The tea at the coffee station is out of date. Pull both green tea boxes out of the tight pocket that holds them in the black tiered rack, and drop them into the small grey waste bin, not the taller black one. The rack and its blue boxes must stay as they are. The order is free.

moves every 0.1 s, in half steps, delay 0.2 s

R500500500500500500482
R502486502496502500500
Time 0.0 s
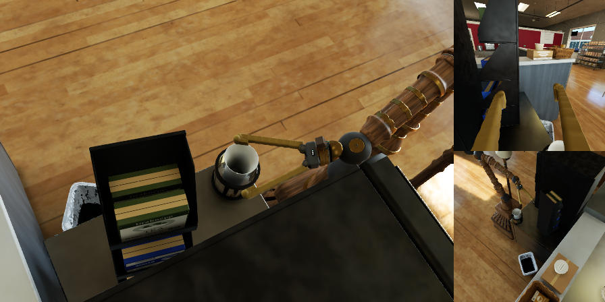C562 R557797389405528490484483597140

R504462504490502499500
R505440506486504497500
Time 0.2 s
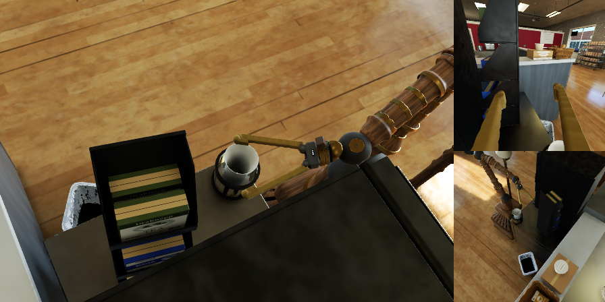C562 R557796390405528490484483597140

R507426509482506496500
R505412506480506496500
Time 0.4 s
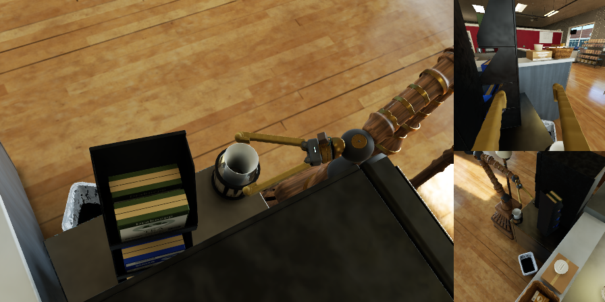C562 R558791390405529489485488598133

R502402504478504496500
R496396500478504496500
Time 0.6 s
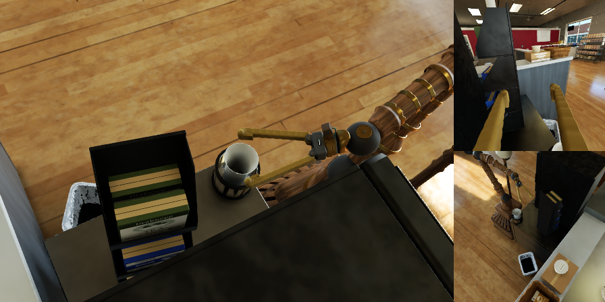C562 R558783391405530490488495599122

R492392495480504496500
R485394491482502496500
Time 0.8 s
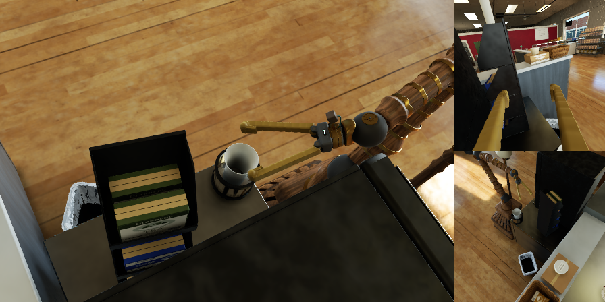C562 R558772391406531488489503599122

R479396486484502497500
R473398482486502497500
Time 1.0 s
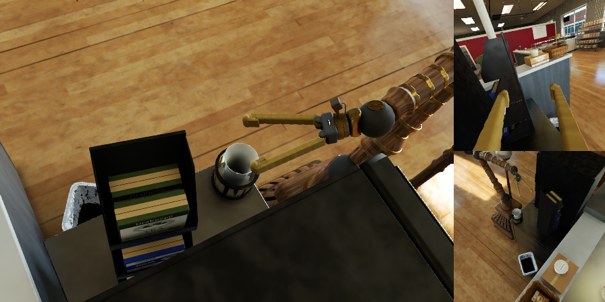C562 R557757390406532487490512599122

R470400477488500497500
R464402473490498497500
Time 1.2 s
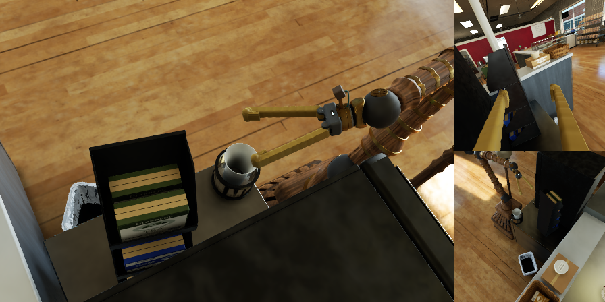C562 R554746388407534486492518598122

R459406468492498495500
R455410464494496496500
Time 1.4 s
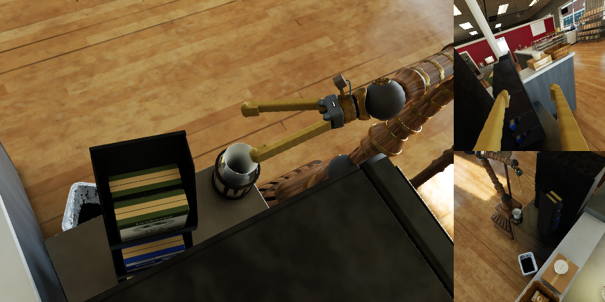C562 R552738386408535484491521597122

R449416460498496496500
R446420455500494496500
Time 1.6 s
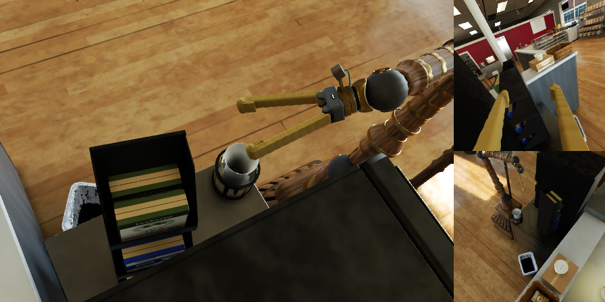C562 R547728382409537483491523597122

R442424451502494494500
R440430449506492495500
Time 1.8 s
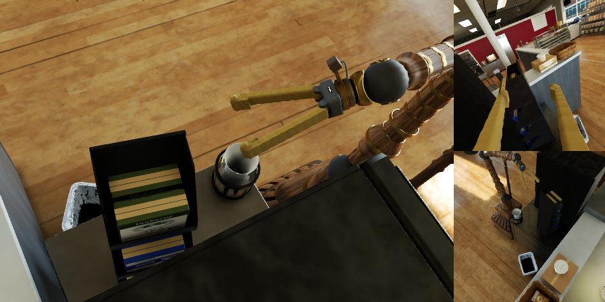C562 R542719377410540481490524597122

R436438444508492495500
R433444440508490495500
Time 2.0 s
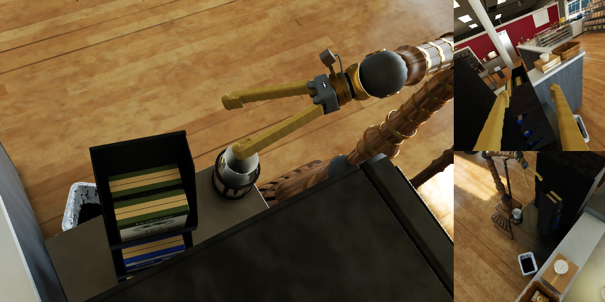C562 R534709370413544479487522597122

R429454434511488493500
R428466432515488491500
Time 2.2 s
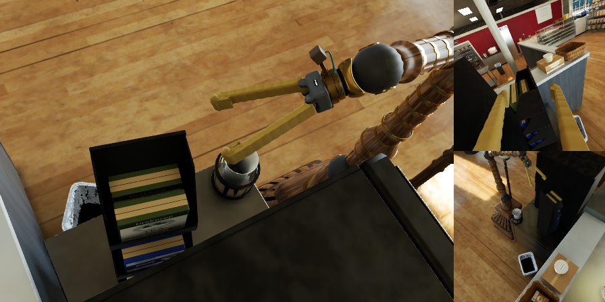C562 R529704366414547478486519597122

R428480428517488491500
R438500430517488489500
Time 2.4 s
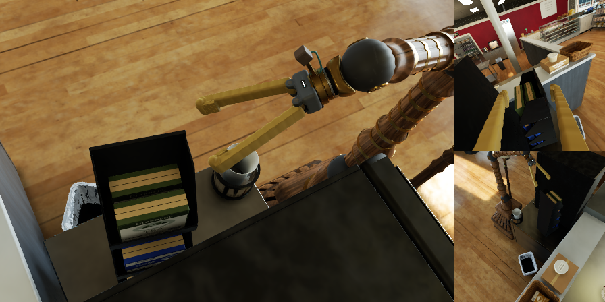C562 R521699358417551476482515597122

R449522437519488488500
R464532451517488489500
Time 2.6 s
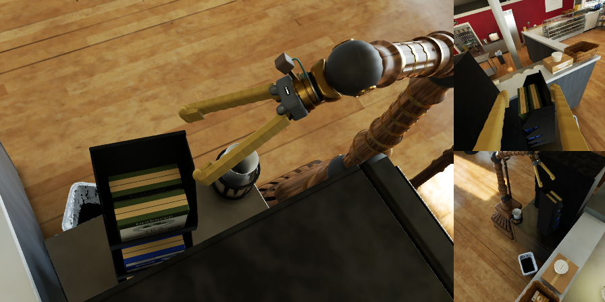C562 R514698351421556477478510597122

R481532468513490491500
R495522486506494495500
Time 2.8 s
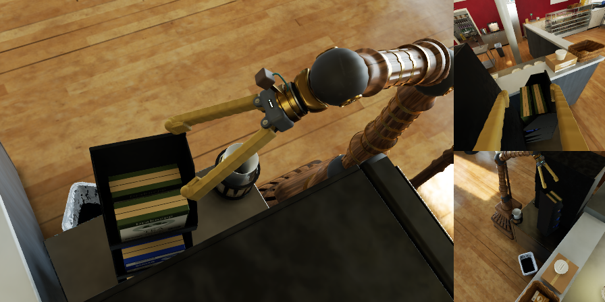C562 R509701344425562478474503597122

R498510496502498498500
hold
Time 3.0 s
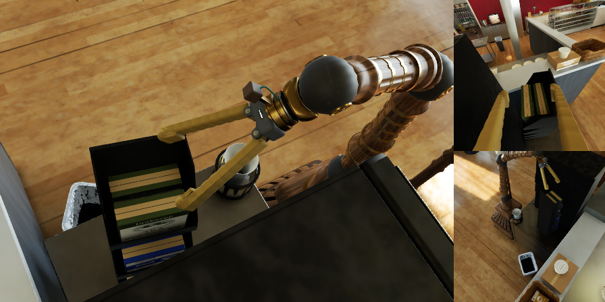C562 R508704341428565478471500596122

hold
hold
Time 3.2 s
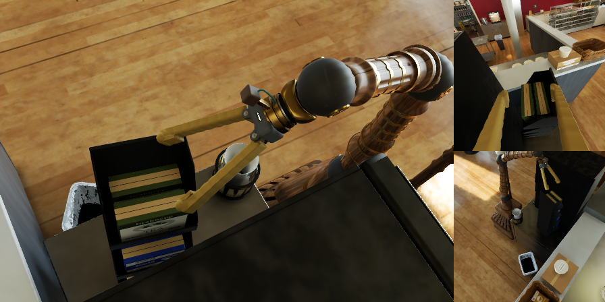C562 R508705341428566478471500596122

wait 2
R490518499
R478536496
R470550495500502498500
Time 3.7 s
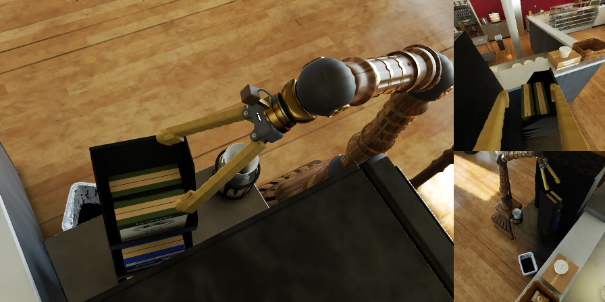C562 R507705341428566478471500596122

R466556495502502496500
R464554495
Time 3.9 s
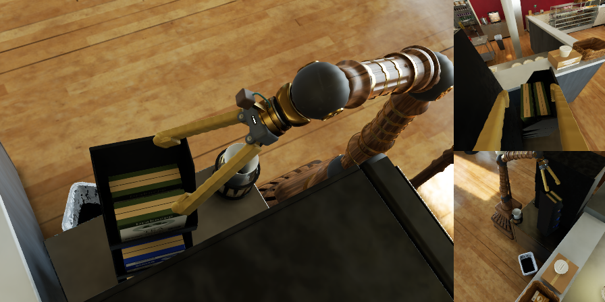C562 R505709341428566478471500596122

R468548495500500498500
R472540496500500498500
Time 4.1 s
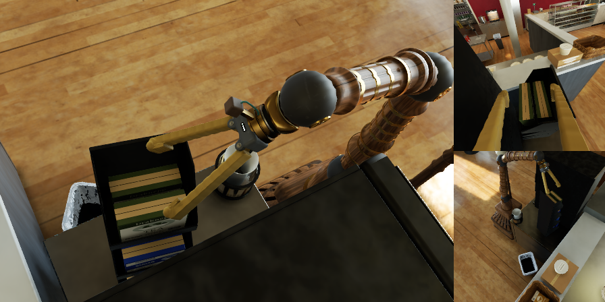C562 R502715340429567479472500596122

R472538496
R478534496
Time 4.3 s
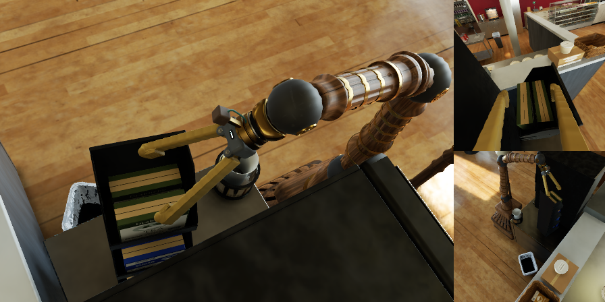C562 R498720340429567479472500596122

R482534496
R484536497
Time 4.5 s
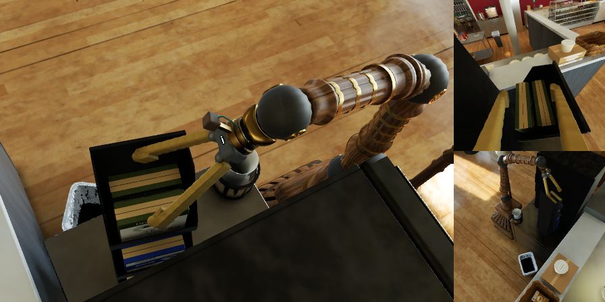C562 R495724339430568479472500596122

R484536495
R486538495500500498500
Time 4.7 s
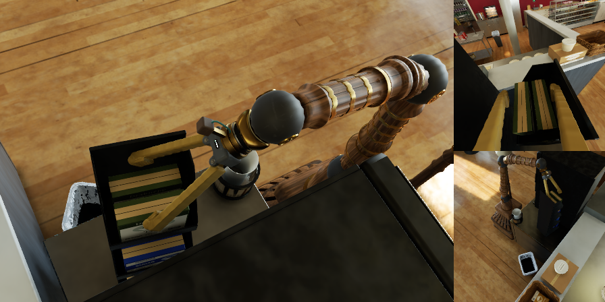C562 R493729339429568479472500596122

R486536495
R486534497
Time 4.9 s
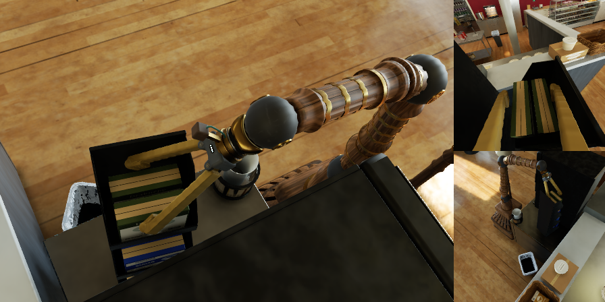C562 R491732338429568479472500596122

R490528497
R494516498
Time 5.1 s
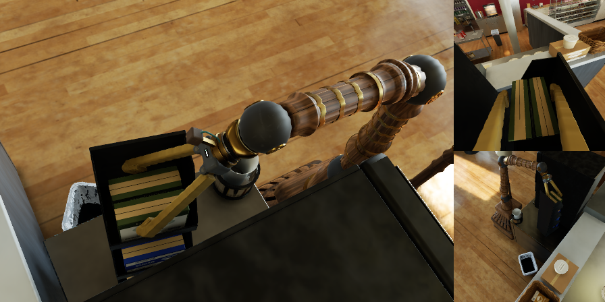C562 R490736338430568479472500596122

hold
hold
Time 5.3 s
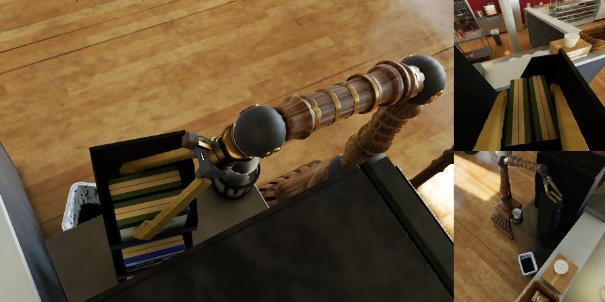C562 R488739337430568479472500596122

R500500500500500500486
R500500500
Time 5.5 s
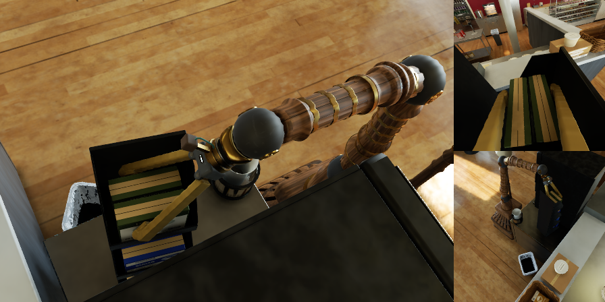C562 R488740337430568479472500596122

hold
hold
hold
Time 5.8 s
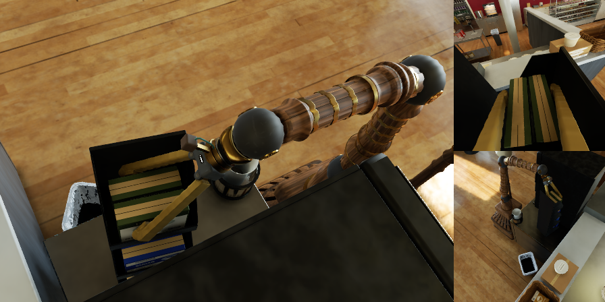C562 R488740337430568479472500596122

hold
hold
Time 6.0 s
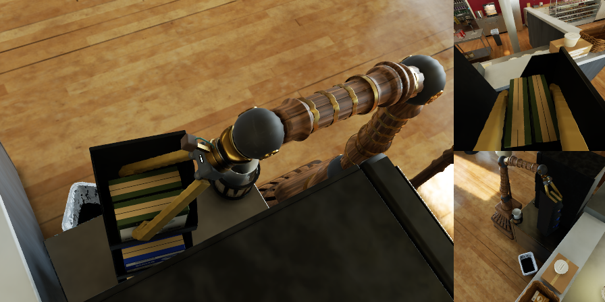C562 R488740337430568479472500596115

hold
hold
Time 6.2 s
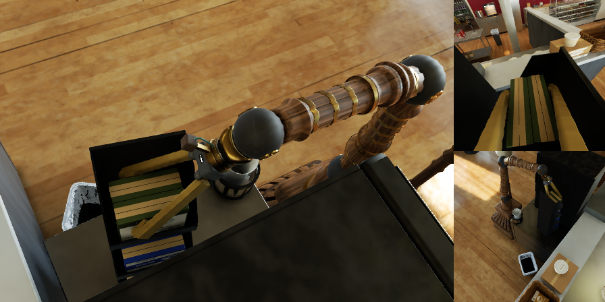C562 R488740337430568479472500596110

hold
R500480500
R500460500
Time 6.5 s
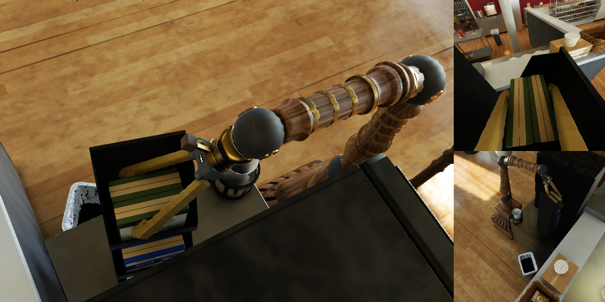C562 R488740337430568479472500596109

R502444500
R502436500
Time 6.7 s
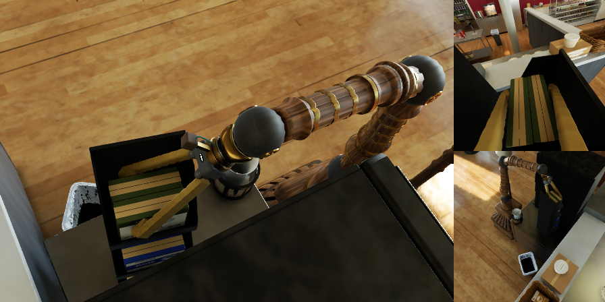C562 R488736337430568479472500596109

R500426498500500502500
R500420498
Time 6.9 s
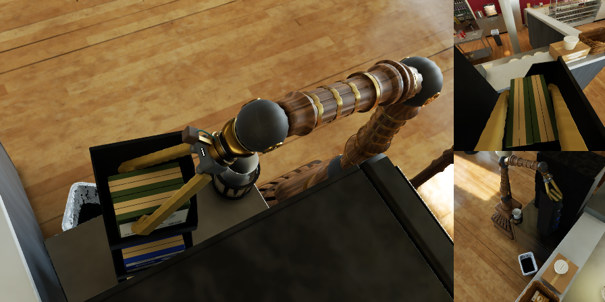C562 R488731337430568479472500596109

R502414500500500504500
R506408502
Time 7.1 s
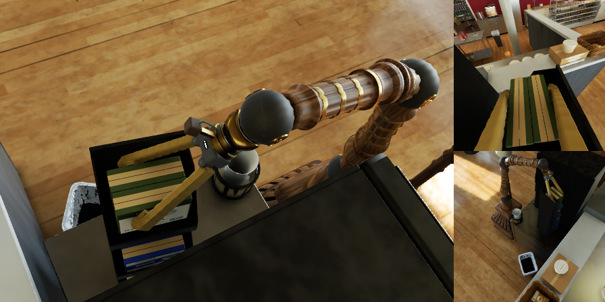C562 R488723337430568479472500596109

R508404503498500506500
R508402503497500508500
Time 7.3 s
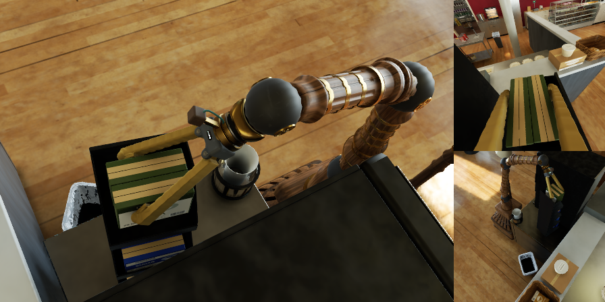C562 R489711337429567479471500596109

R511396507497502508500
R507400515497502508500
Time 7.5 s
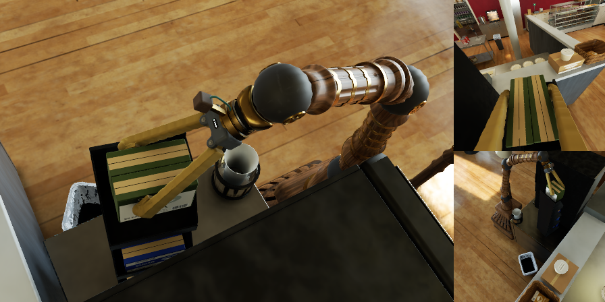C562 R490703337428566479471500596109

R499412538497506508500
R489430563499510508500
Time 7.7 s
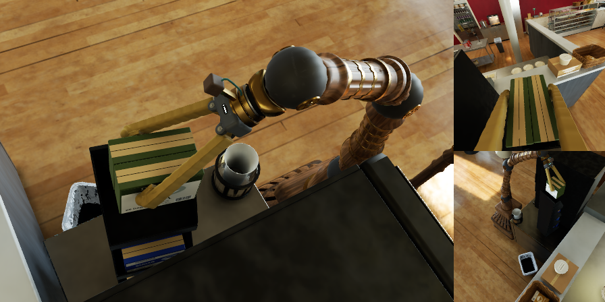C562 R491692338427564479472500596109

R479458577499514506500
R479478581500514504500
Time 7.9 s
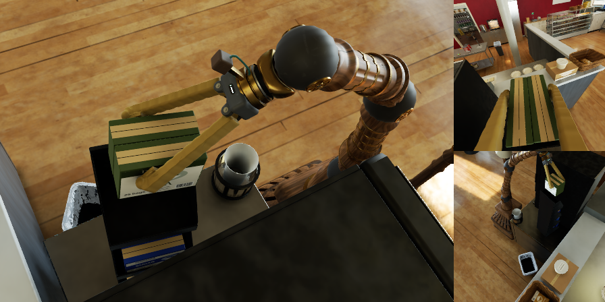C562 R491683343424562480474500597109

R482492565500512502500
R488496545500508502500
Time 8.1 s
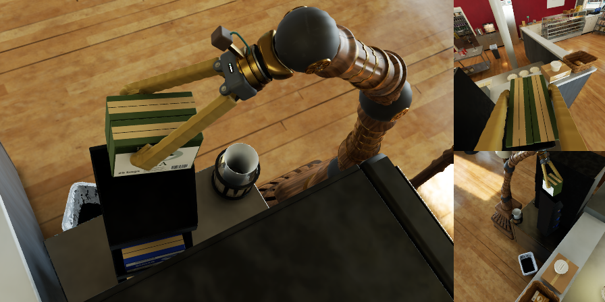C562 R488679352423561483479500598109

R494498522
R497498508502502500500
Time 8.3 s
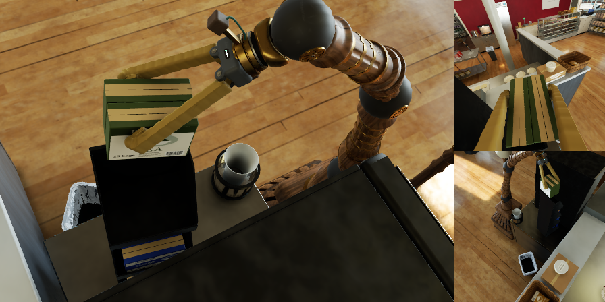C562 R487679358422561486483501598109

hold
hold
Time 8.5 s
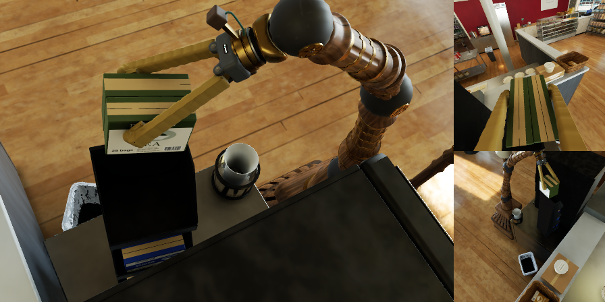C562 R486679360421560486483500599109

R502498500
hold
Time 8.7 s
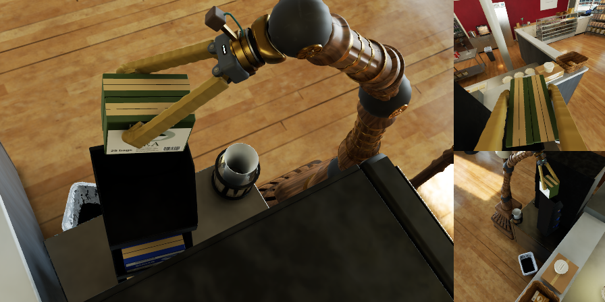C562 R486679360421560487484500599109

R502498502
R496498518500504500500
R492500542498508500500
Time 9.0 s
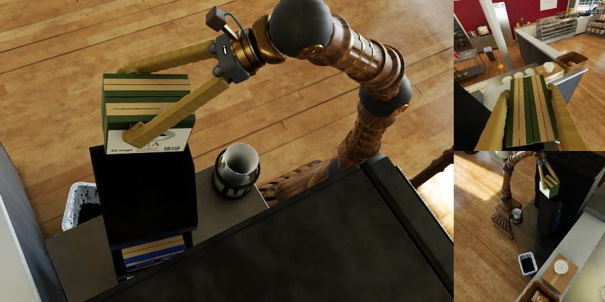C562 R486679360421560487484500599109

R482504571498512498500
R474506596498514498500
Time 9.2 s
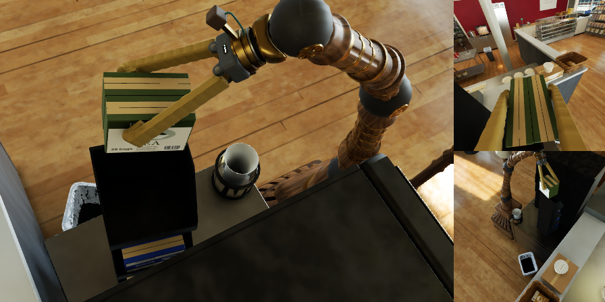C562 R486679362421560488485500599109

R458520613500518498500
R452530622500520500500
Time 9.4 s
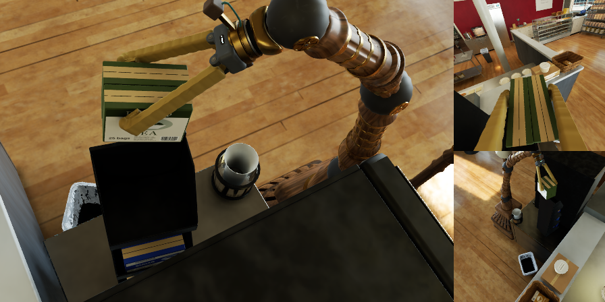C562 R484679369421561491489501599109

R440552617502520500500
R437566609502520498500
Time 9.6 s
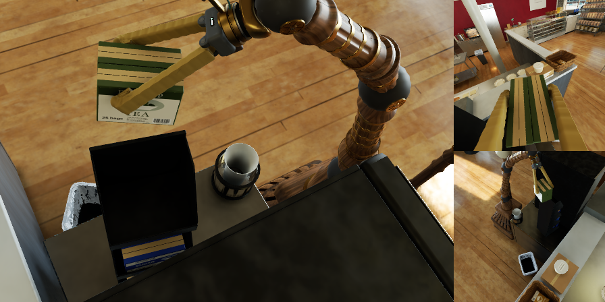C562 R480681381421561495495501600109

R436584595502516496500
R437598583502514496500
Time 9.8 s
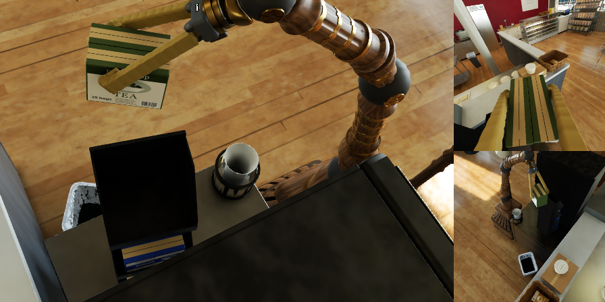C562 R473686394421561500502502600109

R442610571504510498500
R445618560504508498500
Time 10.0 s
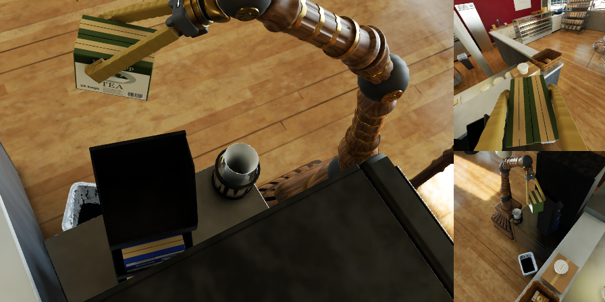C562 R466695404422562505507501600109

R451622552502506498500
R452628544502504496500
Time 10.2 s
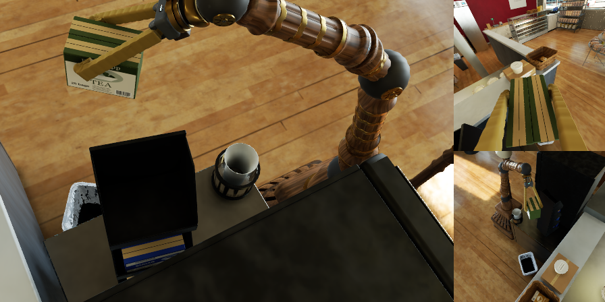C562 R459707412423563508511500599109

R459630537
R461636533500502498500
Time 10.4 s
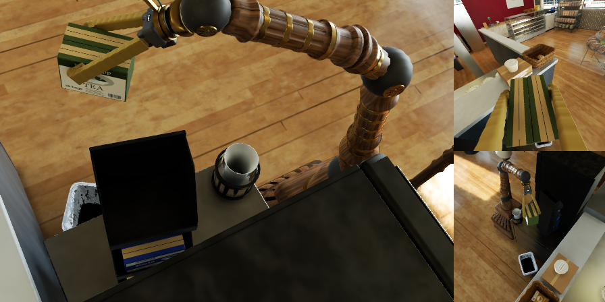C562 R454720418423563510513500599109

R465636529500502498500
R468638525
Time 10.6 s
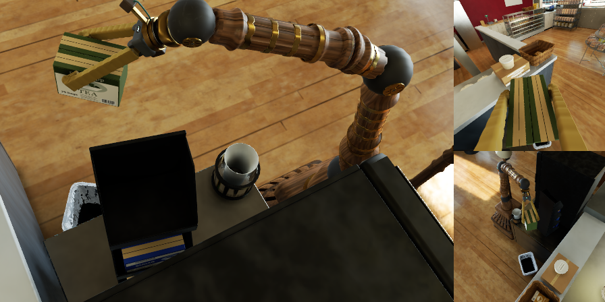C562 R449734422424563511514499599109

R470638522500500496500
R472638520
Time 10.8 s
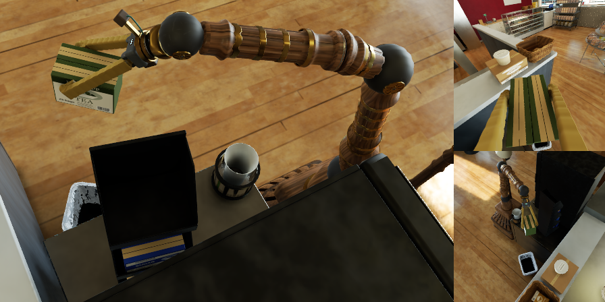C562 R444753426424563512514499599109

R476638518498498496500
R479636516
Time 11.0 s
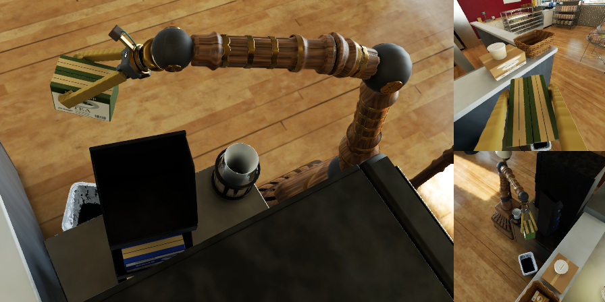C562 R440768428424564512514499599109

R479638514498498496500
R481640512
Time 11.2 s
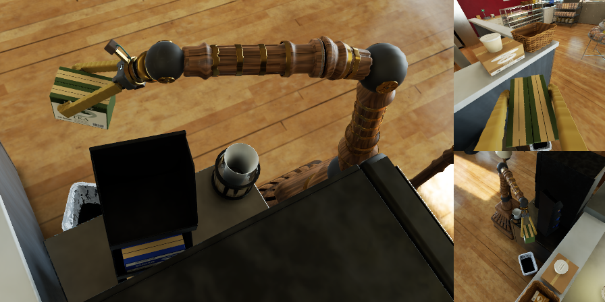C562 R438779430424565511514499599109

R483640513496498496500
R485640511
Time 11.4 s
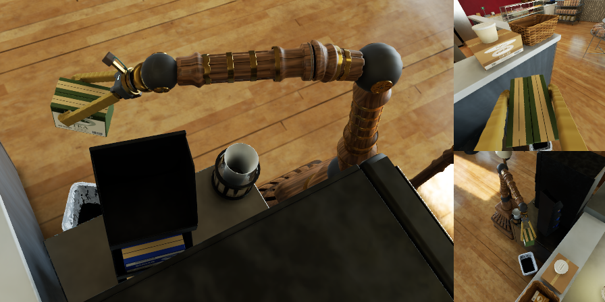C562 R436794431425565510513500599109

R485642511496498496500
R487640509496498496500
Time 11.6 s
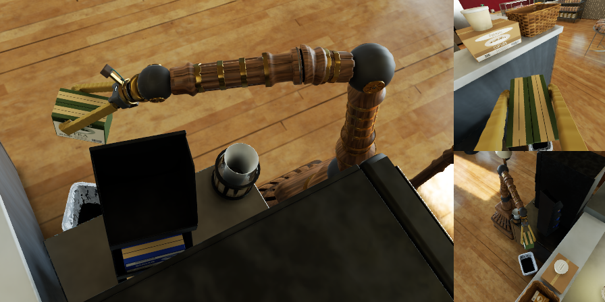C562 R434810433425566509512500599109

R487640509496498496500
R487640507496498496500
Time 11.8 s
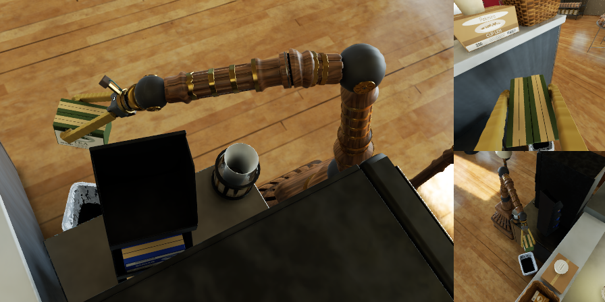C562 R432825434426567508511502599109

R490642505496498496500
R492642503496498496500
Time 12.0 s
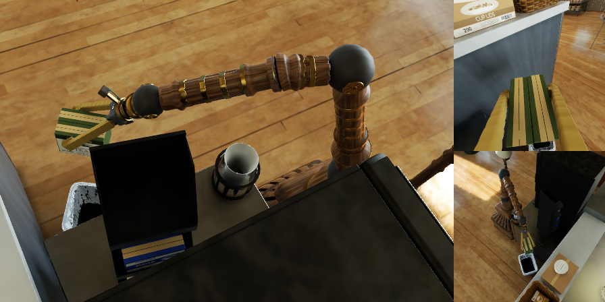C562 R431841435427568506511503599109

R492640503496498496500
R494642505496498496500
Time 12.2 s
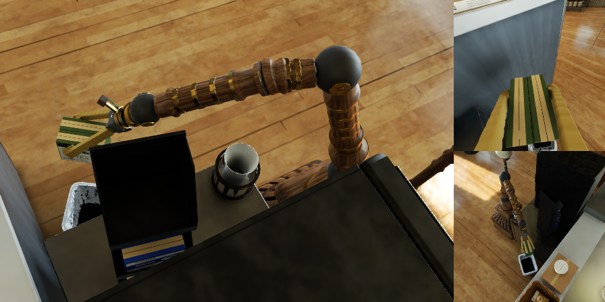C562 R429857435427569505510504599109

R496642506496498496500
R494640503494498496500
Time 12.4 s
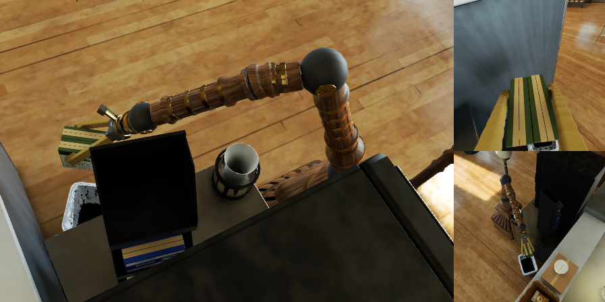C562 R428876436429570503509506599109

R496636500494498496500
R498630500496498496500
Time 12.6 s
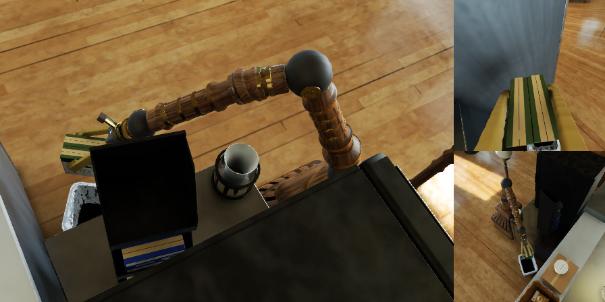C562 R427887437429571501508507599109

R498630500496500496500
R498636500496500496500
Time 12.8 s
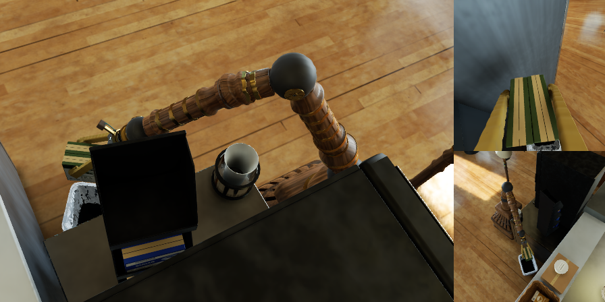C562 R427902437430572499508509599109

R498640502496498496500
R498642502494498496500
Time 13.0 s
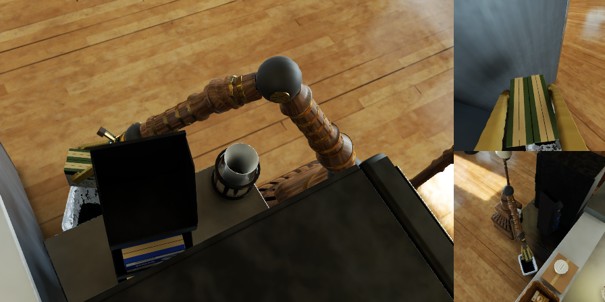C562 R426917437431573498508510599109

R498638500
R500632500496498498500
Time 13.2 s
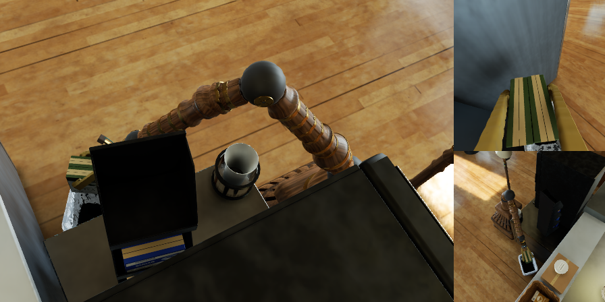C562 R426932437432574497507511599109

R500616500496498498500
R500594500496500498500
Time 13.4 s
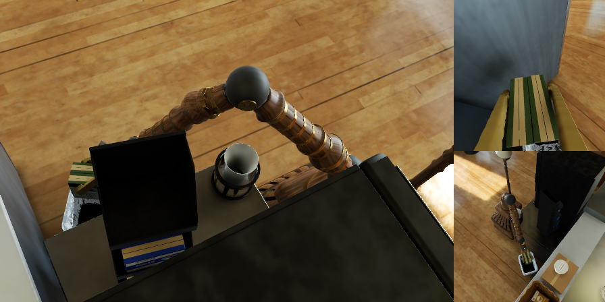C562 R425948437433574495507513599109

R502580500496500498500
R502576500
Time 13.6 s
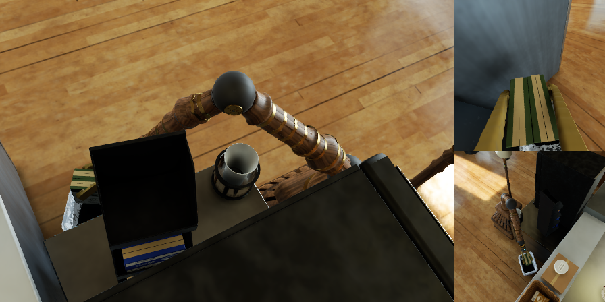C562 R425961437434575493506514599109

R502560500
R500526500
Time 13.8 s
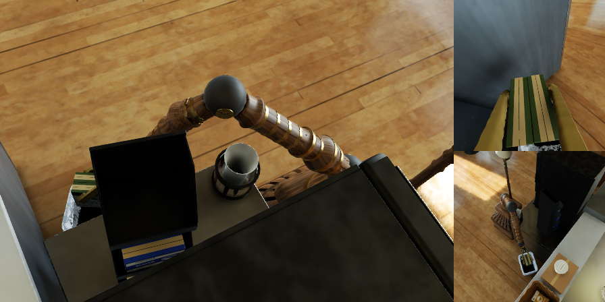C562 R425972437435575492506516599109

hold
hold
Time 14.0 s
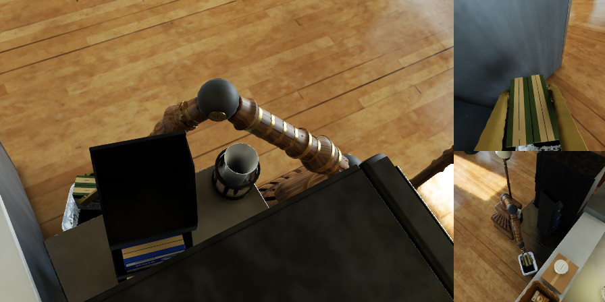C562 R425977437435575492506516599109

hold
hold
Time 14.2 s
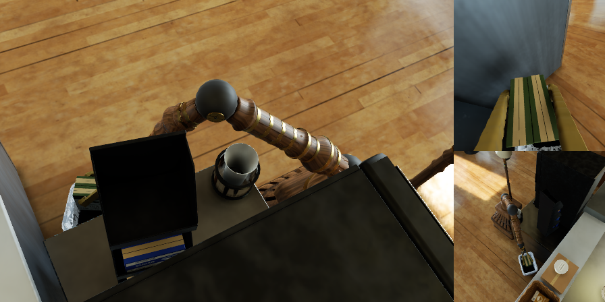C562 R425978437435575492506516599109

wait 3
R500496500500500500518
hold
hold
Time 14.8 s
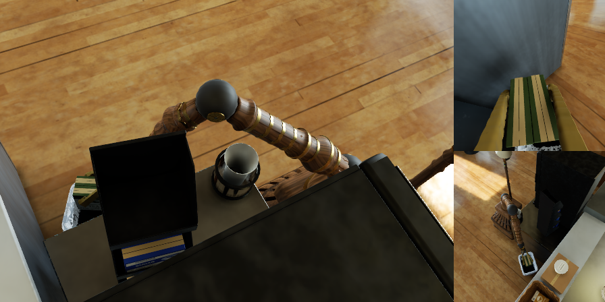C562 R425978437435575492506516599109

R502500500
hold
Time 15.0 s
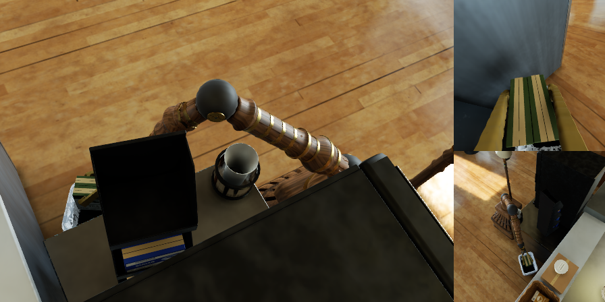C562 R425977437435575492506516599109

hold
hold
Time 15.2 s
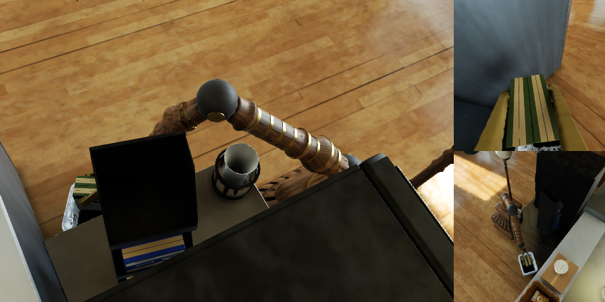C562 R426977437435575492506516599115

hold
R504490500500500500512
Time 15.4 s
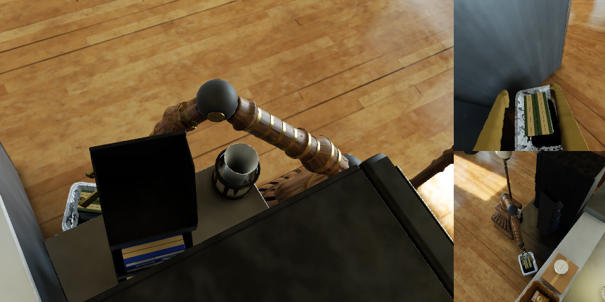C562 R426977437435575492506516599127

R510476501
R520454502
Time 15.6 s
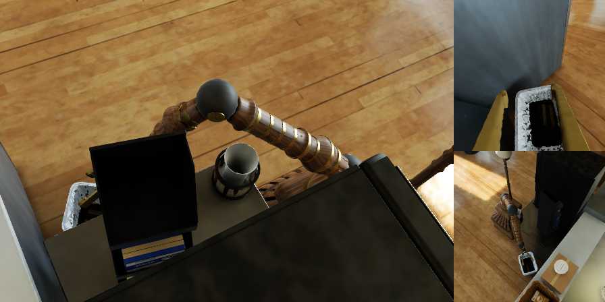C562 R426977437435575492506516599127

R530434503
R536418505
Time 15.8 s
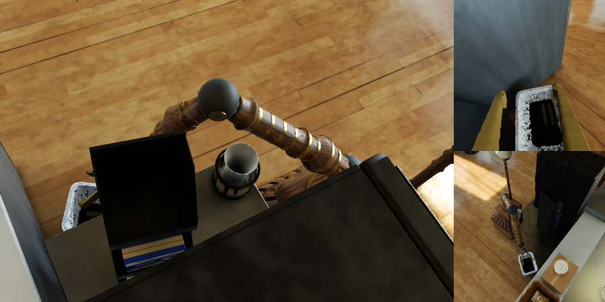C562 R427975437434575492506516599139

R540414505
R534422503
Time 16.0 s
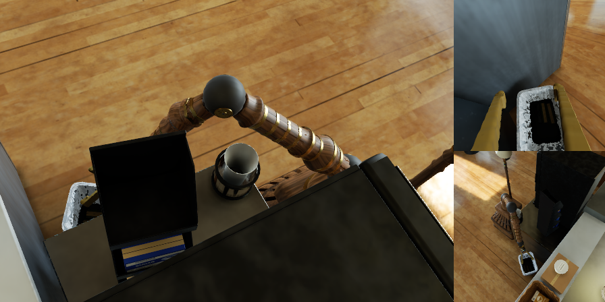C562 R430968438434575492506516599139

R526440502
R518462504
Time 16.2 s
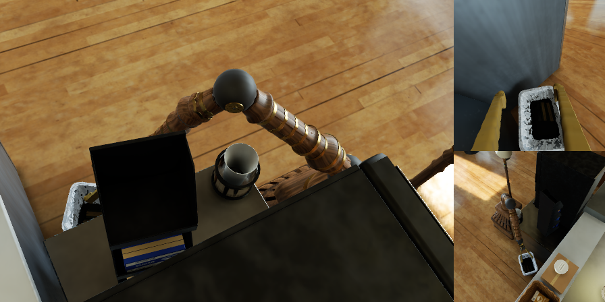C562 R434959438434575492506516599139

R508482503
hold
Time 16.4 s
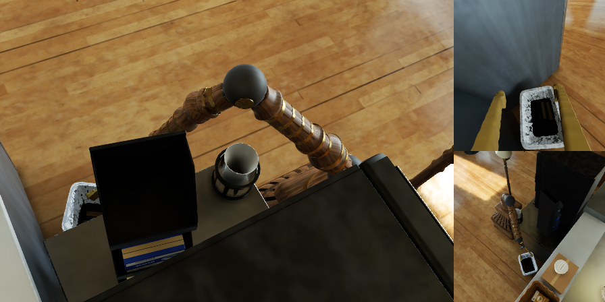C562 R437952438434575492506516599139

hold
hold
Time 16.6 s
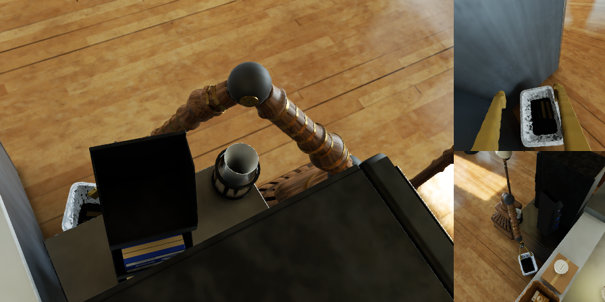C562 R438950439434575492506516599139

hold
hold
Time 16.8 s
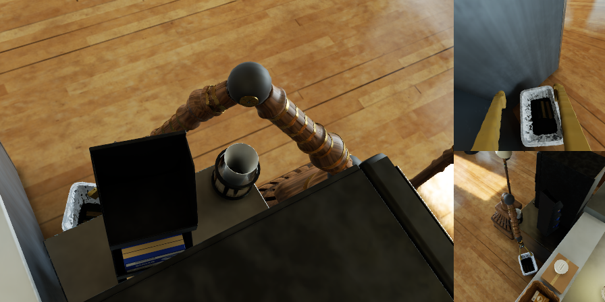C562 R438950439435575492506516599139

R500500500
hold
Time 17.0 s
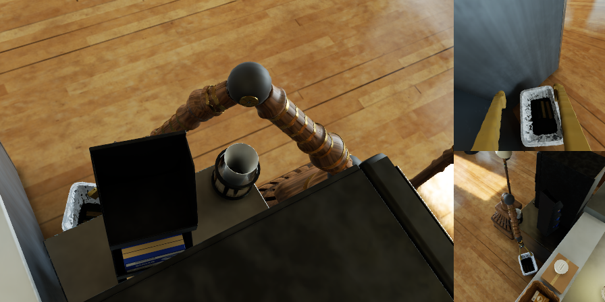C562 R438950439435575492506516599139

hold
R500500500
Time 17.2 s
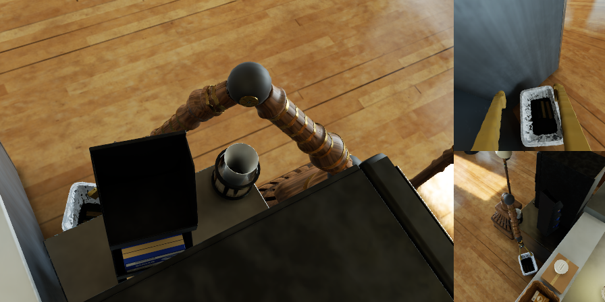C562 R438950439435575492506516599139

hold
hold
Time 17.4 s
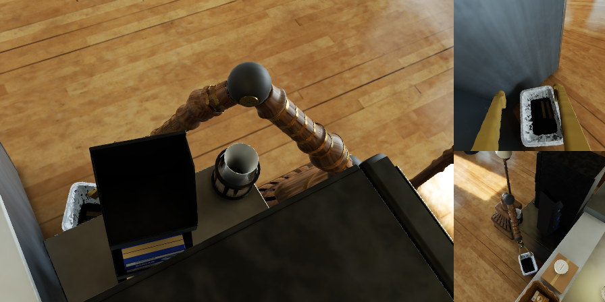C562 R438950439435575492506516599139

done
